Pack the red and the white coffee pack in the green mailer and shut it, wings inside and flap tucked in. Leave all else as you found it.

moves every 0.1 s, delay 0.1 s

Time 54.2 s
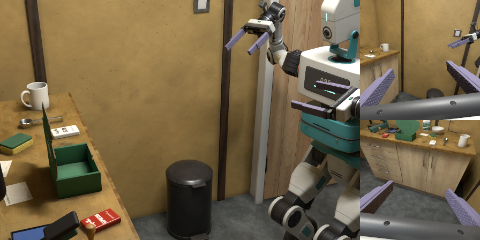C525 R560659754434550444440511580128e618687832 L601654625431507572570479568128e693707589

hold
R500497500 L500497500
R500491500e500491500 L500490500e500491500
R500483500e500482500 L500483500e500482500
R500477500e499477500 L500477500e499478499
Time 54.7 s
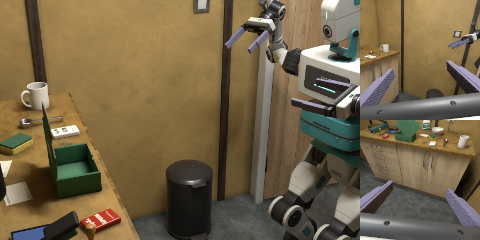C525 R560654754434550444440511579128e617683832 L601650625431507572570479568128e693703588

R500477500e497477500 L500477500e499478499
R500478500e499479500 L500479500e500479500
R500479500e501479500 L500480500e501479500
R500483500e503483500 L500483500e501482501
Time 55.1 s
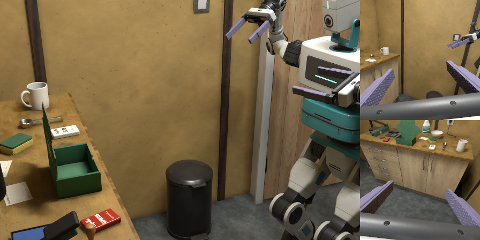C525 R560645754434550444440511580128e616675832 L601641625431507572570479568128e693696588

R500490500e504490499 L500490500e502488502
R500497500
hold
hold
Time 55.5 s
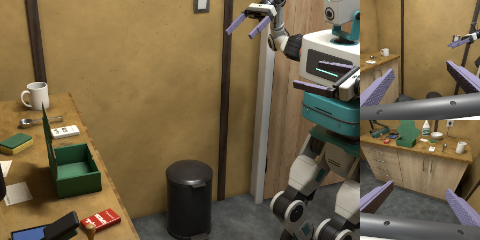C525 R561642754434550444440511580128e618670832 L601637625431507572570479568128e694690589

hold
hold
B502500500
B508500498
B516500497
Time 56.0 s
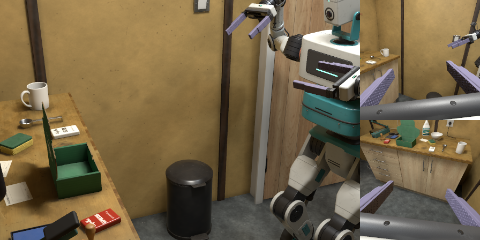C525 R560642754434550444440511580128e617670832 L601637625431507572570479568128e693691588

B524500495
B532500494
B539500493
B546500491
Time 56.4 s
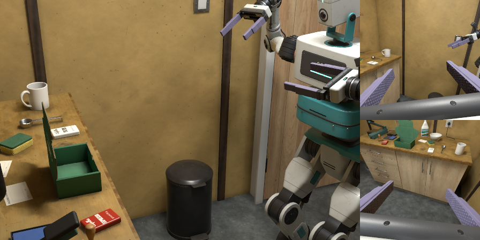C525 R553642750433550445441511580128e611670827 L592637620432507573571479567128e684691582

B551499490
B556499489
B560499489
B564499488
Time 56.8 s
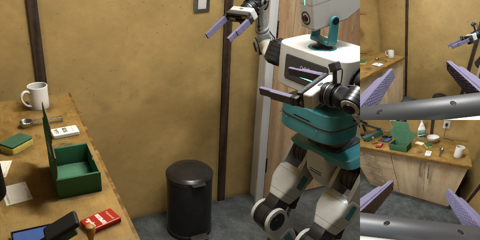C525 R533642739431550447444511582128e591670813 L567637608435507576573479565128e654690565

B567499487
B569499486
B570500486
B569500487
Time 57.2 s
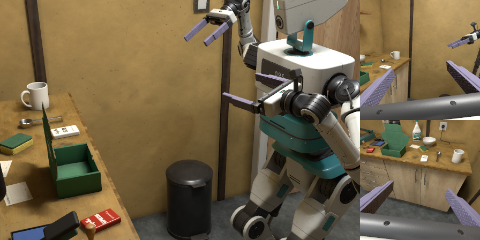C525 R512642729430550449447511584128e576670802 L542637597438507578575479562128e631690553

B568499487
B567499487
B564499488
B560499489
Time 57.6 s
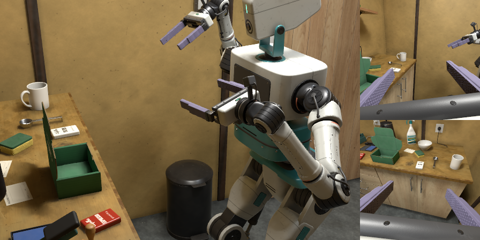C525 R485642716427550453451511587128e549670785 L509637583441507581578479559128e592690533

B555499489
B550500490
B545500491
B538500493
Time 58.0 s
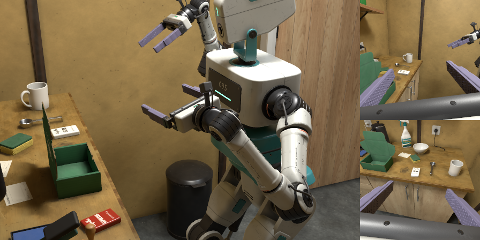C525 R468642709426550455454511588128e537670778 L487637575444507582580479556128e573690525

B531500494
B523500495
B516500497
B508500499
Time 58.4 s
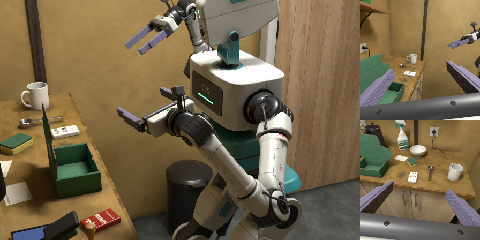C525 R456642705425550456455511589128e526670772 L473637570445507584581479555128e558690518

hold
hold
R480509500501500499480 L489498484498493496478
R458520499503500497463 L477498468497486492461
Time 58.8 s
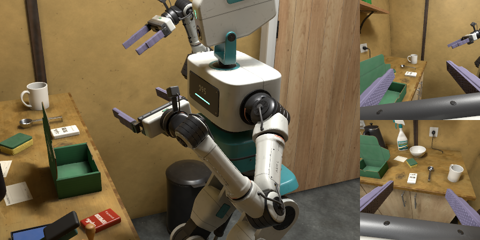C525 R455642704425550456456511589128e525670771 L471637570446507584581479555128e556691518

R451525496504500496500 L475500464496484491500
R453525492504501496460 L479503468496484491460
R456526485504501496460 L482507472496484492460
R459527479504501496469e463481501 L484511475496484492469
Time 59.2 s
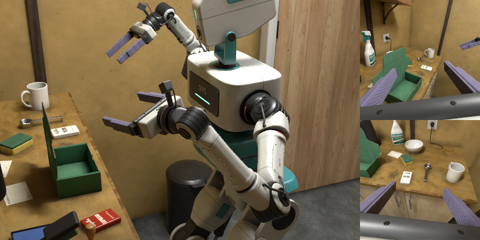C525 R435651702428556459456509589105e519664772 L462637556430519569564473572105e558681513

R462527473504501496500 L486515478496484491500
R466527469504501496500 L489517481496483491500
R471527465504500496500 L491519483496484492500
R474527462504500497500 L493522485496484492500
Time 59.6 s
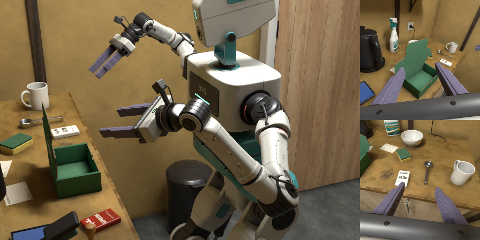C525 R419663691432564463457506590074e500656771 L456643546419533549540471587074e562675511

R475526460504501497500 L493523487496484491500
R477526459504501496497 L495524488496484491497
R477526458504500496497 L495525488496484491497
R478527459504500496497e453504464 L496525488496484491500
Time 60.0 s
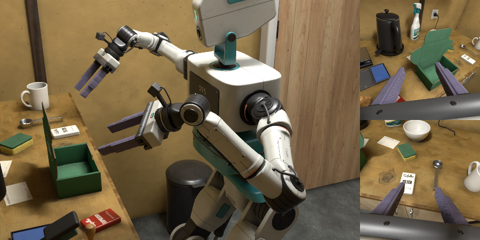C525 R408675674436570468458503591074e475654761 L453654540415546526514473595074e565672510

R479528464503500497500e461504467 L496524489496484491500
R480529470503500498500e471505472 L497524489496485491500
R481532479 L497524489496485491500
R483531488500500500500 L497524488496484491500
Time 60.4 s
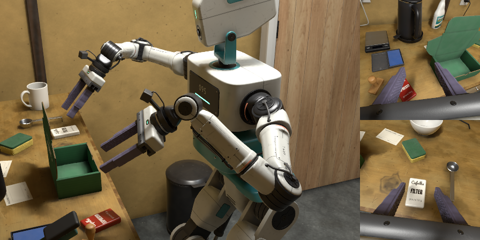C525 R398688658440575472458500591071e457657747 L451664534419559502487478597071e561670510

R490520495 L497523489496484491500
L498523489496484491500
L499524488496484491500
L498524489496484491500
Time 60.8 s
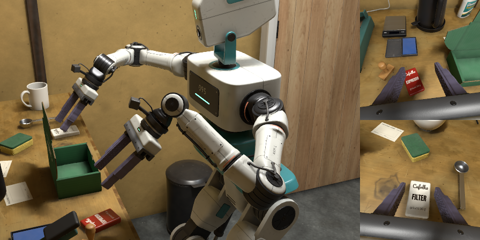C525 R394697654440575472458500591071e455659744 L450675529430569480461488591071e551670512

R500500501 L496527488496485492500
L494532487497487493500
L491535487498492495500
L488533489499497498500
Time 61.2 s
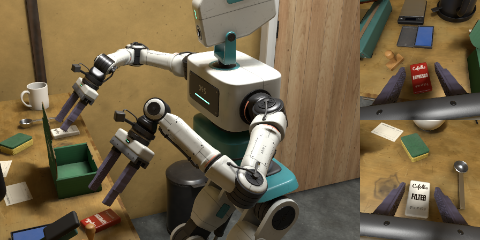C525 R394696655440575472458500591071e455659744 L448687524446575462441498581071e541672515

L492520494
L498507498500500500500
L500500500
hold
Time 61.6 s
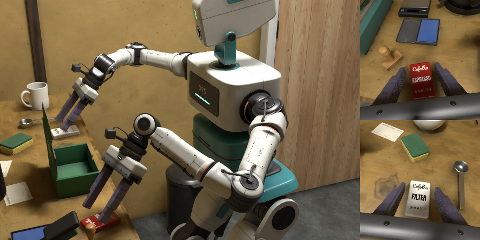C525 R394696655440575472458500591071e455659744 L445697521448576460438500579071e541675516

hold
hold
L499499500
R499500499
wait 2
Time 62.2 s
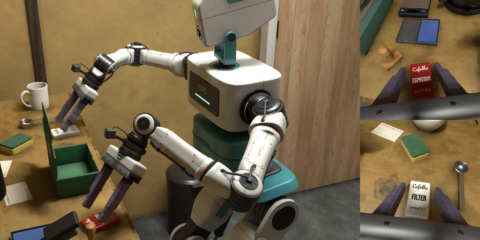C525 R394696654440575472458500591071e455659744 L445696521448575460439500579071e541675516

hold
R501507502500500500497 L502507501500500500497
R501514502500499500500 L504515501
R501517501 L503517500
R501515501500500500497 L501515500500500500497
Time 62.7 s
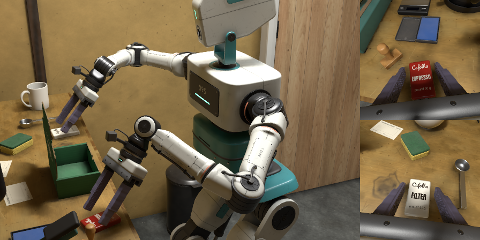C525 R394700655441575472457500590068e456661745 L446700521448575459438500579068e543677516

R500509500 L500510501
R500503500500500500497 L500504500500500500497
hold
R500500500500500500497 L500499500500500500497
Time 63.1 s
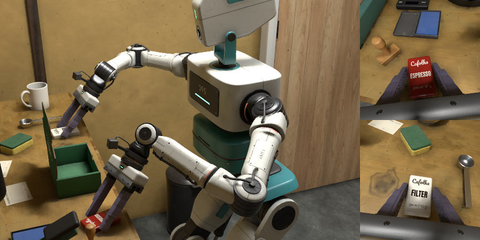C525 R394704655440575472457500590063e456661745 L446704521448575459439500579062e543678516

hold
R500500500500500500497 L500500500500500500497
L500500500
R500500500500500500497
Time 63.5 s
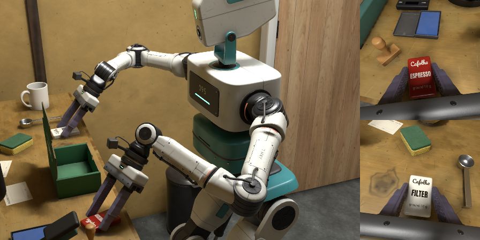C525 R394704655440575472457500590058e456661745 L446704521448575459439500579057e543678516

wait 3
R500483500 L499482501
R502466499 L498466505500501500500
R506459494 L494462517501503501500
R511460488500501500500 L488468531502505502500
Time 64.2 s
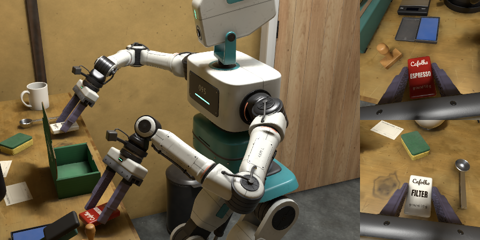C525 R394696655440575472457500590058e456660744 L445696522448575460439500579057e541675516

R516461483500502500500 L484474541503507503500
R520461479500502500500 L482479546503508503500
R522461476500502500500e483478470 L481481549503509503500
R522463476500502500500 L481482549502509502500
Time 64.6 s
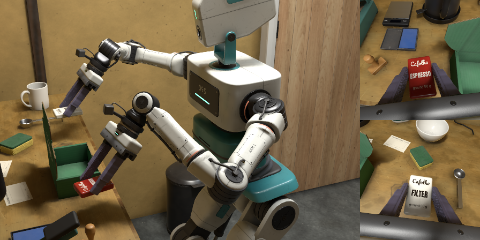C525 R401679648440575473459500591058e449655736 L439684539441575468447495585057e529671520

R524466475500502500500 L480484549501509501500e472484517
R526471472500502500500 L479488550500508501500e473480518
R529485469500502500500e491476463 L478497547497507498500
R529498469500502500500e496473470 L479505542494507495500
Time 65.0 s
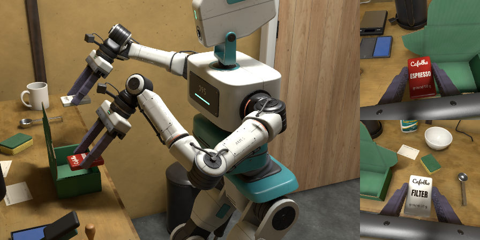C525 R412664636439575475462500593058e443645721 L430677561437574477459493591057e517665528

R518503481500502500500e499482483 L486506526495505497500
L496502509
hold
hold
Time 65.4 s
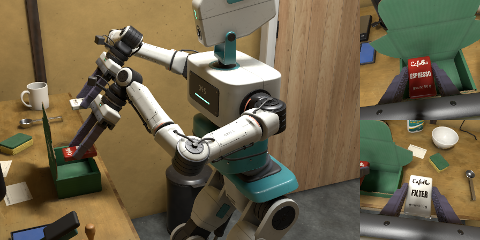C525 R420664628438575477465500594058e442637712 L423679573439575477465500594057e508662537

hold
hold
L500501499
hold
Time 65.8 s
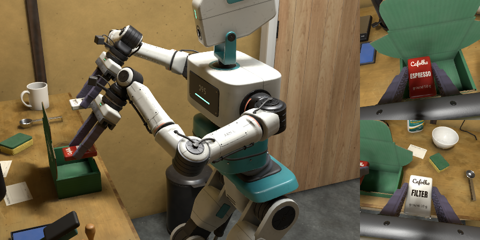C525 R420663628438575477465500594058e442637712 L424679572438575477465500594057e508662536

hold
hold
L493511497500499500500
L487523494
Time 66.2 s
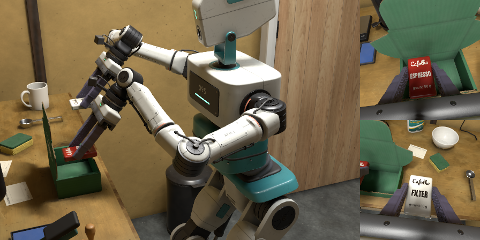C525 R420663628438575477465500594058e442637712 L422681572438575476464500593057e508663536

L489530495
L494531497
L497531499500500500500
L499530500
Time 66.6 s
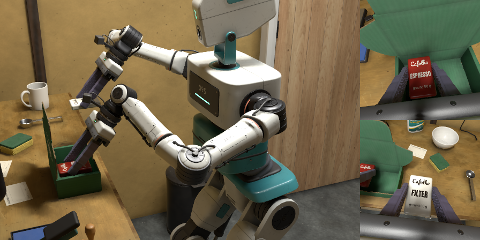C525 R420663628438575477465500594058e442637712 L419693570439575476464500593057e509668536

L500524500
L500517500500500500507
L500508500
hold
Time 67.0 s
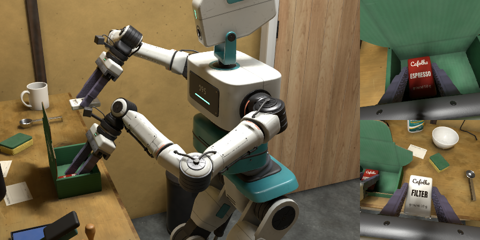C525 R420663628438575477465500594058e442637712 L419702570439575476464500593057e511674536

hold
hold
hold
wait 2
L503478501
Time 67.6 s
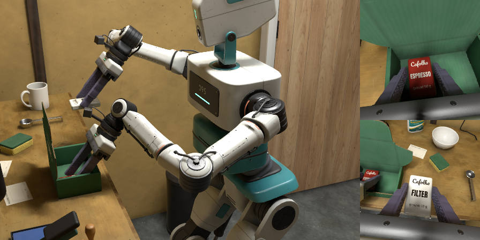C525 R420664628438575477465500594058e442637712 L419702570439575476464500593064e511674536

L507456502
L509448501500502500500
L509452498500505499497
L509461492500510497500
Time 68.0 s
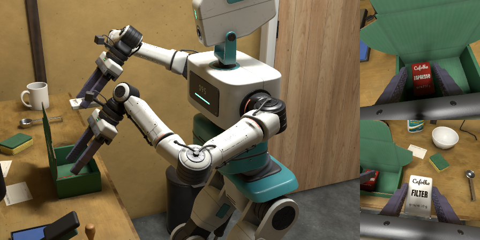C525 R420663628438575477465500594058e442637712 L421687571438575477465500594064e510666535

L509472487500515497500
L509478485500517497500
L510480485500518496500
L510480485500518496500
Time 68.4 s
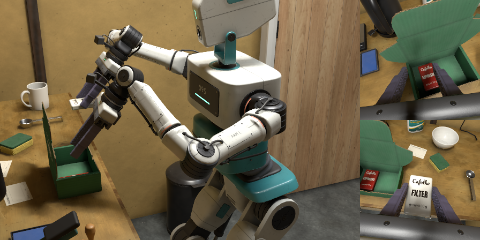C525 R420664628438575477465500594058e442637712 L425673566438578489485501599061e515660530

L509480485500517497497
L510480485500517497500
L510481484500518496500
L509482485500518496500
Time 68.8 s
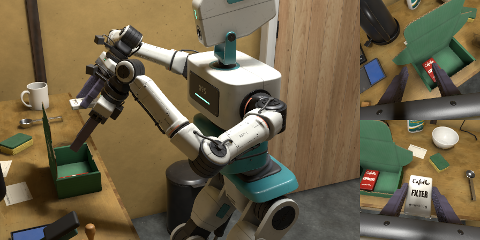C525 R420663628438575477465500594058e442637712 L430664559442581506512501599058e520656525

L507485486499517497500
L501490489498517498500
R500501497 L496496491497517498497
R499506485 L491501493496517498500
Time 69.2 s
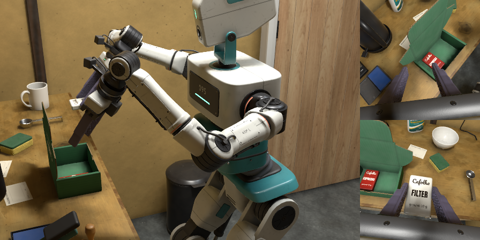C525 R420663628438575477465500594058e442637712 L433658553449584520538501592058e521651525

R498512472 L488505495495517498500
R498514465 L487506494495517498500
R497513465 L487506494495517499500
R497513466500499500500 L487504495495517499500
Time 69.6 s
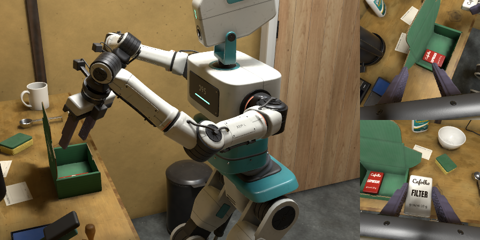C525 R419668617438575477465500594058e440638702 L428659550459587527561504579058e515646530

R498514466 L487506496495517499500
R498514466 L487512498495515499500
R498513465 L487518500496511499500
R498513465 L488523504498506500500
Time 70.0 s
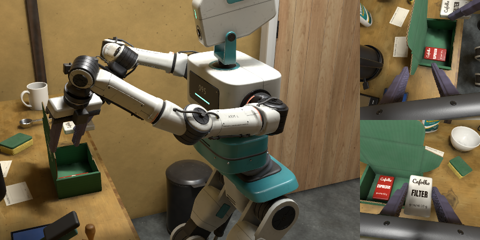C525 R418674602439576477464499593058e440639688 L422662549468590531579507560055e508639540

R498512468 L490525507
R499507481 L495517505
R500502494 L498505502
hold
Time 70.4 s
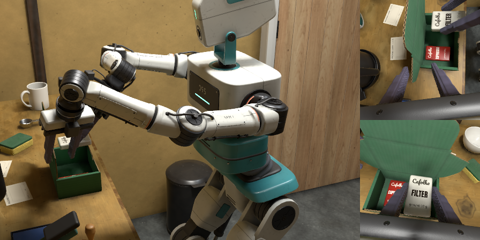C525 R417679589439576477464499593058e441641677 L418672551470590531583508556055e505643542

hold
R493512497
R487524495
R488530496 L500501500
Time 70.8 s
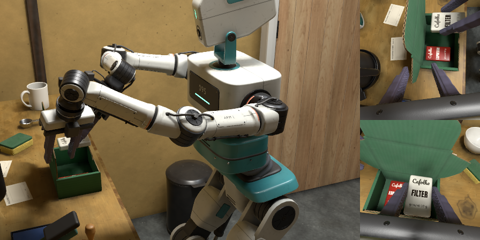C525 R415682589439576477464500593058e441644677 L418671551470590531582508556055e505643542

R494531498
R498531499
R499530499499499500500e498512504
R499525500
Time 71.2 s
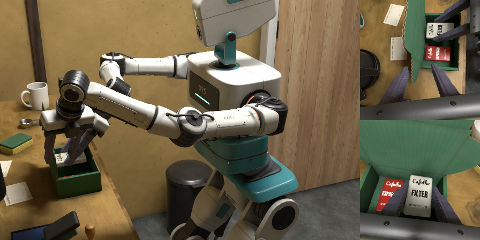C525 R413694588439575477464500593058e440650677 L418672551470590531582508556055e505643542

R500517500500500500507
R501509500
hold
hold
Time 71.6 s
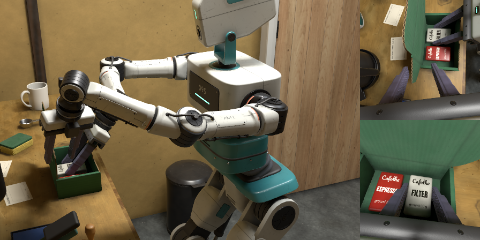C525 R413703588439575476464500593058e440653678 L418672551470590531582508556055e505643542

hold
hold
hold
hold
R503478501
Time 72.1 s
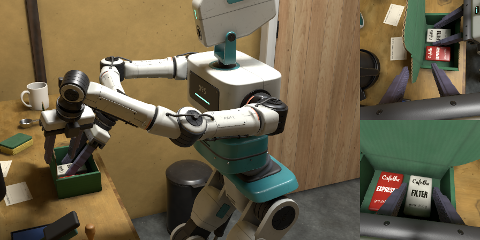C525 R413703588439575476464500593065e440653678 L418672551470590531582508556055e505643542

R506456503
R507447505500498500500
R506450507501495499500
R501461511502490498500
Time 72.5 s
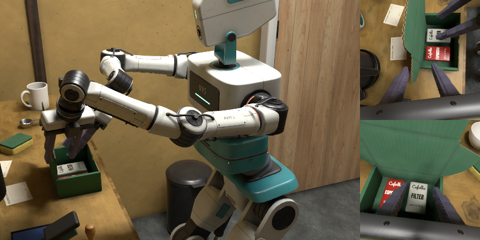C525 R415684589439575475461500592065e440646679 L418672551470590531582508556055e505643542

R498472516502486498497
R496477518502483498500
R496479518502482497500
R496480518502482497500
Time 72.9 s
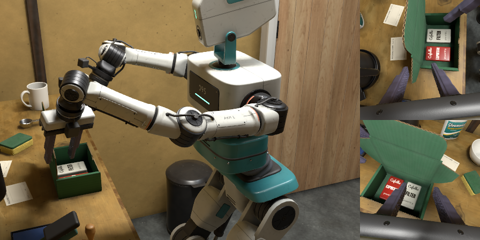C525 R414672596449578464442499581065e440640690 L418672551470590531582508556055e505643542

R496481519503483498496
R496480519503483498500
R497481518503482497500
R496483517503482497500
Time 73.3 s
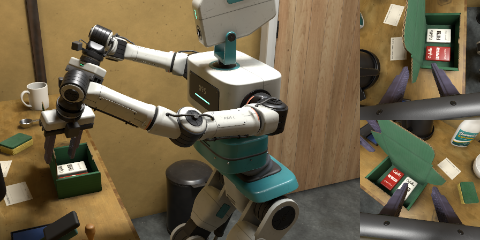C525 R412662606465582455420499560058e440640703 L418672551470590531582508556055e505643542

R495485515503483498500
R493490510503483499500
R491496504504482500500
R489501498504482501500
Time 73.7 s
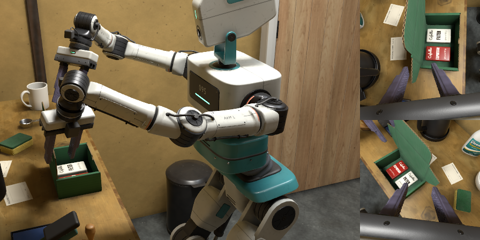C525 R410657610478584451408499540058e440639706 L418672551470590531582508556055e505643542

R488505496504483502500
R488506495505483503500
R487505495505483503500
R487505495504483502500
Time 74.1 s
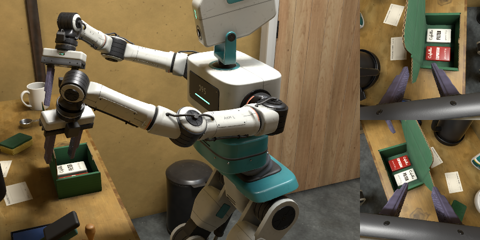C525 R405659608489587453401494513058e440639699 L418672551470590531582508556055e505643542

R487506496504483502500
R489512494504485502500
R492518490503489502500
R495524488502494502500
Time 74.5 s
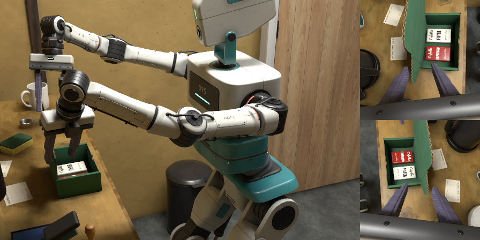C525 R400663606498590456401492489058e440638690 L418672551470590531582508556055e505643542

R497525488
R499516492
hold
hold
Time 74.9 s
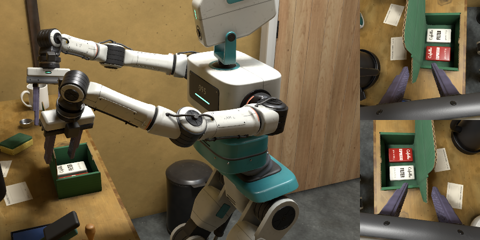C525 R399671602498590457401491486058e440642686 L418672551470590531582508556055e505643542

hold
R500500500500500500460 L500500500500500500460
R500500500500500500460 L500500500500500500460
R500500500500500500460 L500500500500500500460
hold
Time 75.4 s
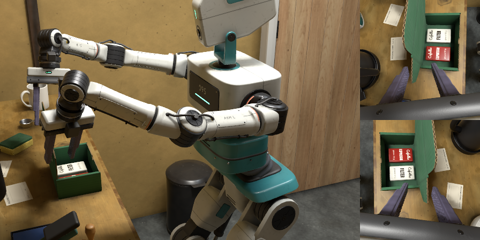C525 R399671602498590457401491486042e440642686 L418672551470590531582508556054e505643542

R500500500500500500460 L500500500500500500460
R500500500 L500500500500500500467
hold
hold
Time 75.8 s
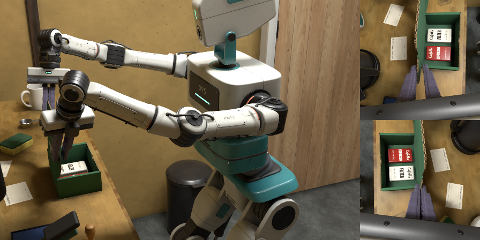C525 R399671602498590457401491486002e440642686 L418672551470590531582508556014e505643542

hold
hold
R500500500500501500500 L500500500500498500500
R502500500499508500500 L501500501500492500500
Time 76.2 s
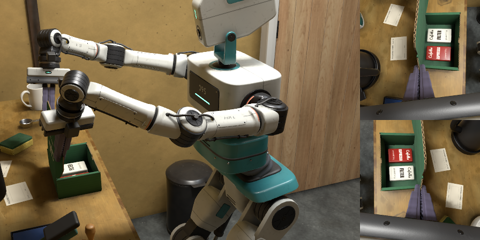C525 R399671602498590457401491486002e440642686 L418672551470590531582508556002e505643542

R503500500498515500500 L502500502501486501500
R504500500498518500500 L503499502501483502500
R504500500498519500500 L504499503501482501500
R505501500498518500500 L503500503502482501500
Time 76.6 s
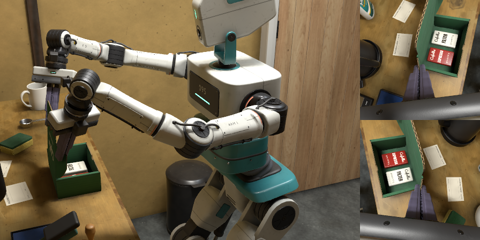C525 R400671602487589456401491512002e439643692 L419671552461589523566509575002e511649534

R505501500498518500500 L503501503502482502500e508513490
R505501499497518500500 L503501503502481502500
R504501499497518501500 L503500503502481502500
R504501499497518501500 L502500504502482502500
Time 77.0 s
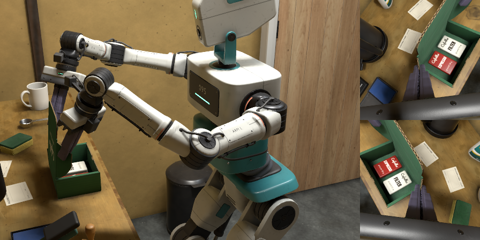C525 R402672602475587458407491535002e439643695 L421672553453587515545509589002e513653531

R504501499497518501500 L502501504502482503500
R505501499497518501500 L503501504502482503500
R505502499496518501500 L503501504502482503500
R505502498496518501500 L503501504502482504500
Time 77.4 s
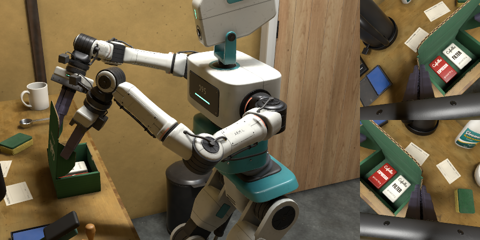C525 R404672601462585462420491560002e439642696 L422672555447585503519509598002e516656529

R505502498496518502500 L502501504502482504500
R505502498495518502500 L502501504502483505500
R505503498495517502500 L503502505502483505500
R505503498495517502500 L502502505503483505500
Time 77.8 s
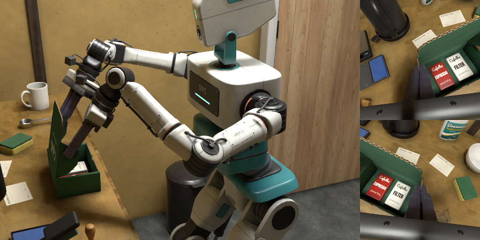C525 R406672600450580468440494580002e439641694 L423673557441580490491506599002e516657528

R505503498494517503500e501497491 L502502505503483506500
R505503498493516504500e501497492 L502502505503484507500
R505503499493514505500 L503503504502486508500
R506506500494509510500 L506505504499491511500
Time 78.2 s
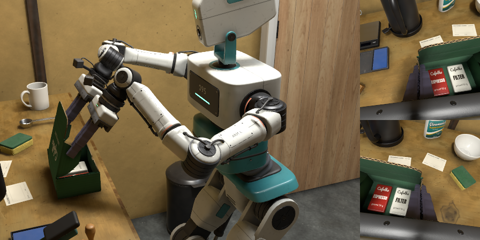C525 R408673600438575475462500593002e440640689 L424674559437574477466501594002e514659530

R508509502494503514500 L508508503496497515500
R509510504494500516500 L508509503494500516500
R508510504494500517500 L508509503493500516500
R507511503494500517500 L507509503493500517500
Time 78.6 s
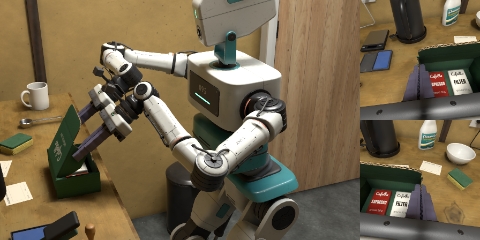C525 R412677601420553471467502594002e439644691 L428677560421553468462498592002e522669525

R507510502494500515500e500506496 L507509502494500515500
R505507502496500509500e501499496 L504505502497500509500
hold
hold
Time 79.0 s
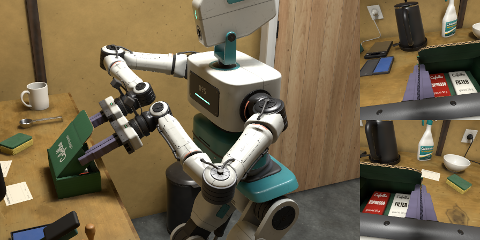C525 R414680602413539468466503594002e439646690 L430680561414539466462498592002e526675523

hold
L500500500500500500514
hold
hold
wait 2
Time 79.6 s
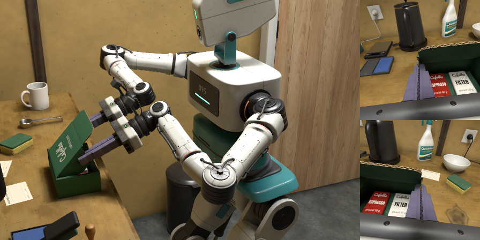C525 R414680602414539468466502594002e439645690 L429680561415539466462498592002e526674523

hold
L503499500500500499500
L517491503501501494500
L531483504502502488500
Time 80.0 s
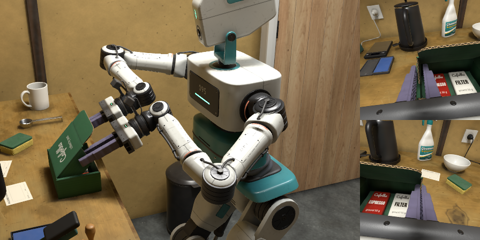C525 R414680602414539468466502594002e439645690 L430680561415539466462498592016e526674523

L529482493504502485500
L518483481506501483500
L504475482506500482500
Re500501500 L493465492506500483503e484455508
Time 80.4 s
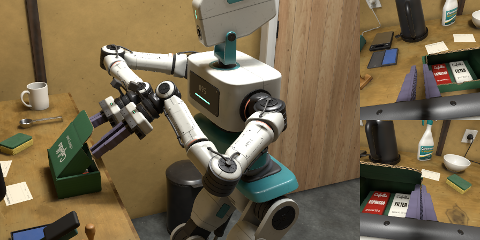C525 R414680602414539468466502594002e439646690 L441672558424558471464500593016e528666520

R499500500 L489461502506500483500e483441513
L490463509506500484516e484438520
L493475527506500487500e485446525
L496488543504500490510e486455528
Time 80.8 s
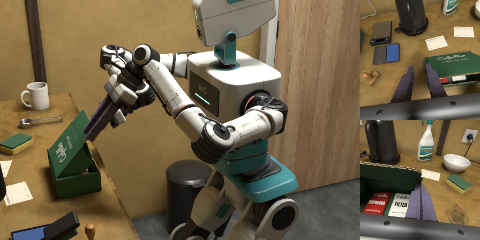C525 R414680601414539468466502594002e439646690 L437656558442578477464501593032e520642526

L498497546503500492500e487465528
L500503538503500494500e489478523
L501510521
L502514507
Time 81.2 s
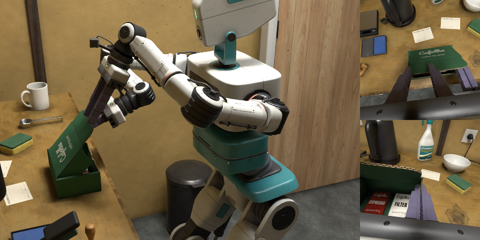C525 R414680602414539468466502594002e439646690 L436654576453586482464500593042e514627538

L505516502500500500500
L508515503
L508515503
L507517502
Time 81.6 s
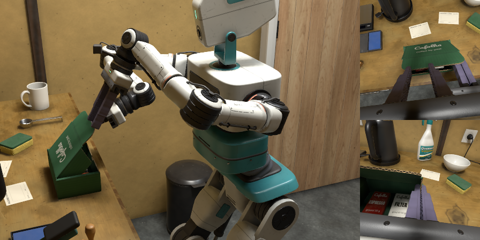C525 R414680602414539468466502594002e439646690 L438660579453586482464500593042e514629537

L506519502
L504518501
L501508500
R500500500500500499513 L499498499
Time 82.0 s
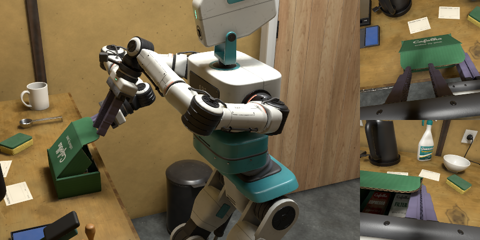C525 R414680602413539468466502594002e439646690 L441666580453586482464500593042e515632535

L498495499
hold
hold
hold
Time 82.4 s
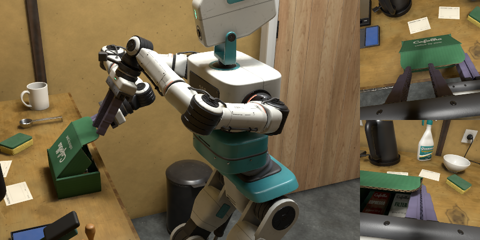C525 R414680602413539468466502594010e439646690 L441665580453586482464500593042e515631535

hold
R503499502
R516493511502499499500e503481504
R526488521503497498503e506468513
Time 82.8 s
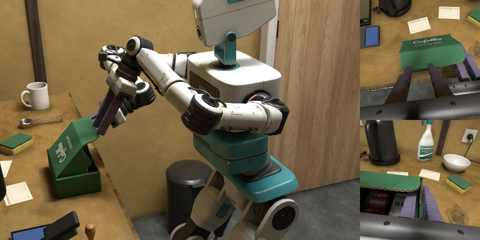C525 R415680602414539468466502594015e439646690 L441665580453586482464500593042e515631535

R513489529504497492500e505477534 L500502500
R492495530506496486511e505491550
R483496519505493485500e506498549 L500503500
R482494506503490486520e507501538 L501505500
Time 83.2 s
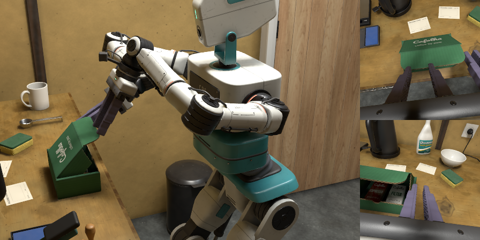C525 R419675613420551467462500592015e441636703 L441665580453586482464500593042e515632535

R482494500502489486500 L502506500
R482493499502488486508 L502505500
R482493500502488487500 L502505500
R483493499502488487509 L502505501
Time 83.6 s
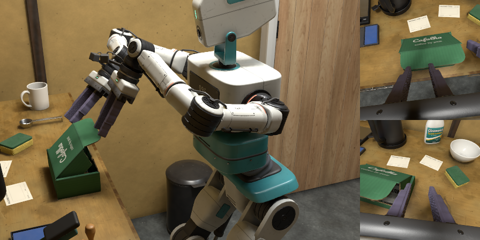C525 R411673614440567458448507585043e444637717 L442666580453586482464500593042e515632534

R485494495501488487500 L501505500
R488495490500488487508 L501505500
R493498478497489487500 L501504500
R497500467495490487509 L501503500
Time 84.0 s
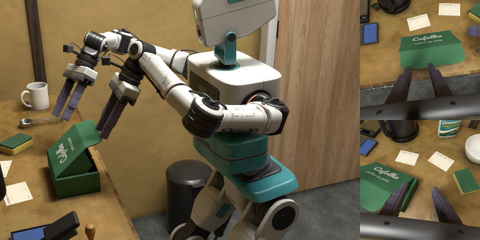C525 R405670612463578450436517574060e443638717 L443668580453586482464500593042e515633534

R498501462494490486500 L501503500
R499500461493490486508 L501503500
R499501461493491487500 L500503500
R499501462493492487508 L500503500
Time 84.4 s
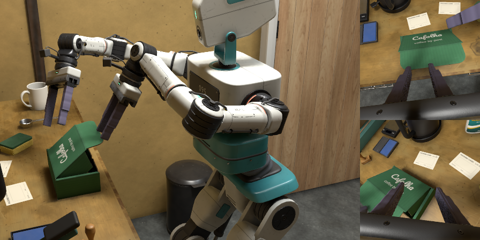C525 R404669596489579439431538561077e440642702 L444669581453586482464500593042e515634534

R498500462493492487500 L500503500
R498499465494492488500 L501503500
R499500478496495493500
hold
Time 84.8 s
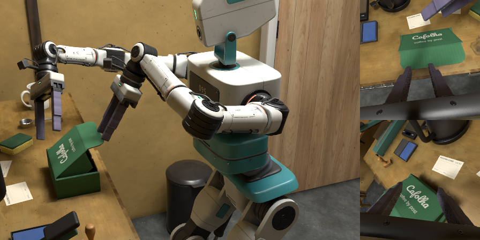C525 R404669580514572432433557547085e440645681 L444670581453586482464500593042e515634533

R498500501
hold
R499501500500500500500 L499501500
R499500500
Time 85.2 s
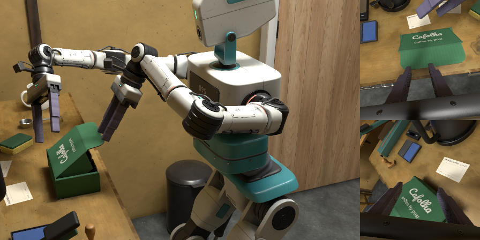C525 R404669578516571431433559545085e441645678 L444670581453586482464500593042e516634533

R502506494500499500500
R506518482500498500500
R510529472500496500500
R512532470500496500500
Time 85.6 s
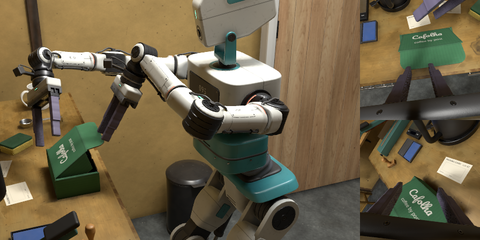C525 R405673575517571431433559544085e441647675 L444670581453586482464500593041e515634533

R513527476500495500500
R514517489500493501500
R512509498500493500500 L499505500
R506503501 L499514500
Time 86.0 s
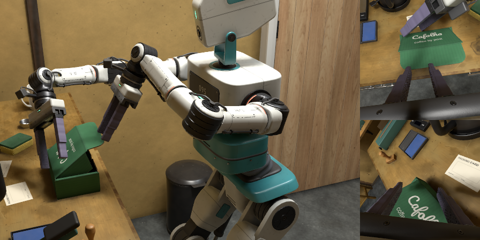C525 R412685565524571433428559537085e444652666 L444670581453586482464500593042e515634533

R504503500 L496521498
R504504500 L492522496
L489520495
R503505500 L486518494
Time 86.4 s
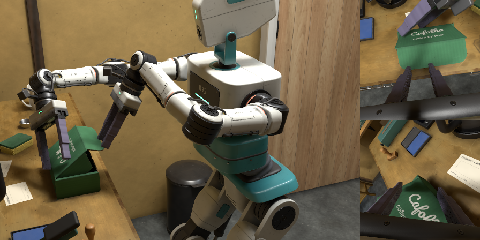C525 R412685565524570433427559536085e443652666 L443677581453587482464500593041e515638532

R503506500 L484514493
R503506500 L483510493
R503508500 L487506495
R503512500 L494503497
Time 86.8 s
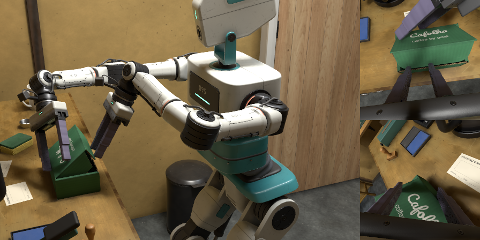C525 R412686565524570433428559536085e443652666 L437683578454587482464500593042e514641533

R502514500 L499505499
R501515500 L501508500
R500514500 L501508500
R500510500
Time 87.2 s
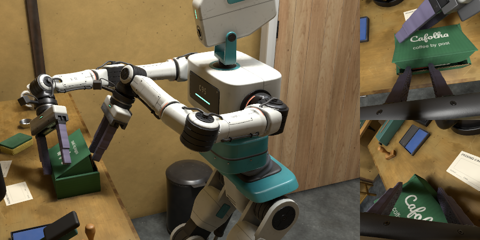C525 R412689565525570433428560536085e443655666 L437686578454587482464500593042e513643532

hold
hold
R500506501 L502492502500500501500
R500507501 L504483505500500502500
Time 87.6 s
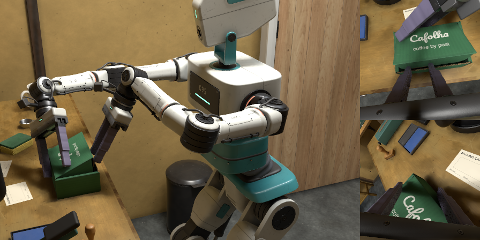C525 R412691565525570433429560535085e444655666 L437687578454587482464500593042e513643532

L499475507499500504500
L492474507498500504500
R500505500 L482484501
L476498494
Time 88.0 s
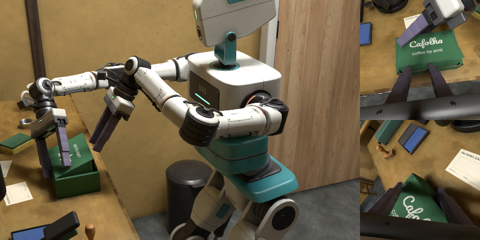C525 R412691565526570433429561535086e443656666 L436677581450584481464500593042e513638534

L481510493
L490517496500500501500
R499501501 L497518498
R498495502501501501500 L500516499
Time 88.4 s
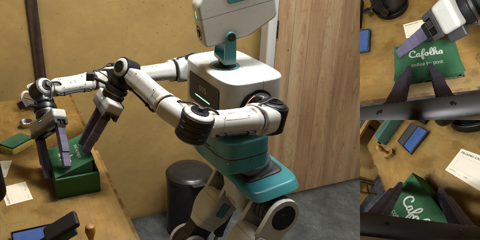C525 R412692565526570433429560535085e444656666 L429680579449584480464500593042e510640536

R496489502500502501500 L501514500
R495487503500503501500 L501513500
R496486503500503500500 L500512500
R496487503500502500500 L500511500
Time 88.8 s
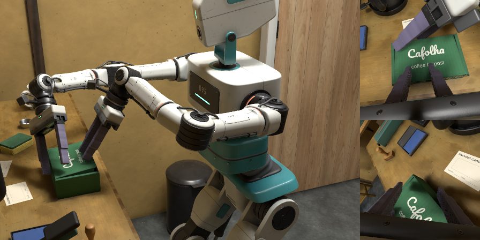C525 R411688565523570433429559538085e443654667 L429686579449584480464500593042e511643535

R497492501500501500500 L500507500
R499498500
hold
hold
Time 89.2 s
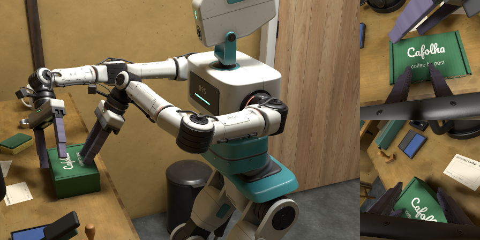C525 R410684566522570433430559539085e443652667 L429689579449584480464500593042e511645535

R495485511500503500500 L503484501
R491470523500505501505 L506468501500500500510
R492465532500505503500 L509463499500502500500
R497471535501503505515 L511468494500503500529
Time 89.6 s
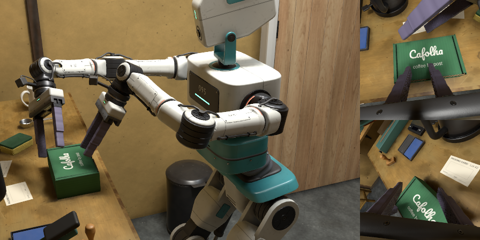C525 R407676573518571432431558543085e441649673 L431680579449584481465500594042e511641535

R501478538501501507500 L512474487500505501500
R504482541501500509523 L514478483500507502519
R505484542501500510500e501491549 L515480482499508502500
R506484542501499511510 L515480481499507501519
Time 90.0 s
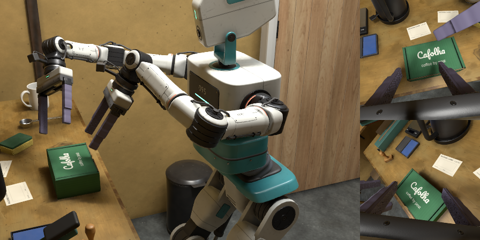C525 R408666590507573432425549545109e439645693 L437669573445583485473499596089e518638530

R506484542501499511500 L514480482500507501500
R506484542502499510509 L514481482500508501519e524496485
R507485542502499510500 L514481481499507501500
R506485539501499510500 L514482483499506501500
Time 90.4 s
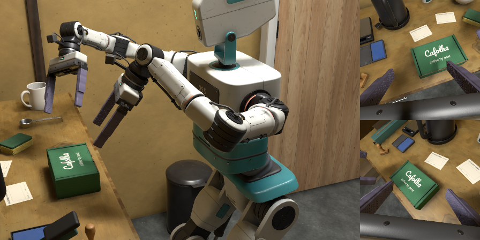C525 R411658611493574433417533545128e443642718 L444659564442581492486500599128e531636521

R503491524 L509489490500504500500
R501497508501499501500
L499501499500500500500
hold
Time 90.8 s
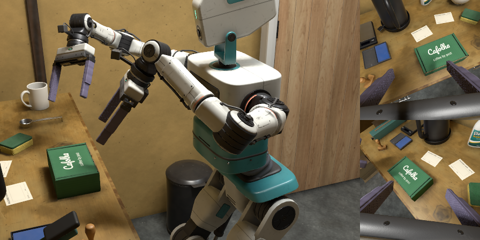C525 R411656618489574434415528545128e445642723 L446656561442581494490500599128e534636519

hold
hold
hold
hold
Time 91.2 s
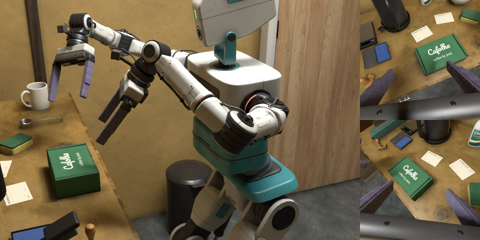C525 R411656618490574434415528545128e445641723 L446656561441581494489500599128e534636519

hold
hold
hold
hold
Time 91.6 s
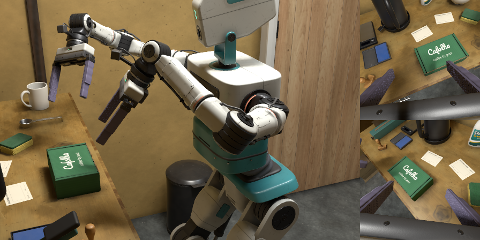C525 R411656618490574434415528545128e445641723 L446656561441581494489500599128e534636519

done
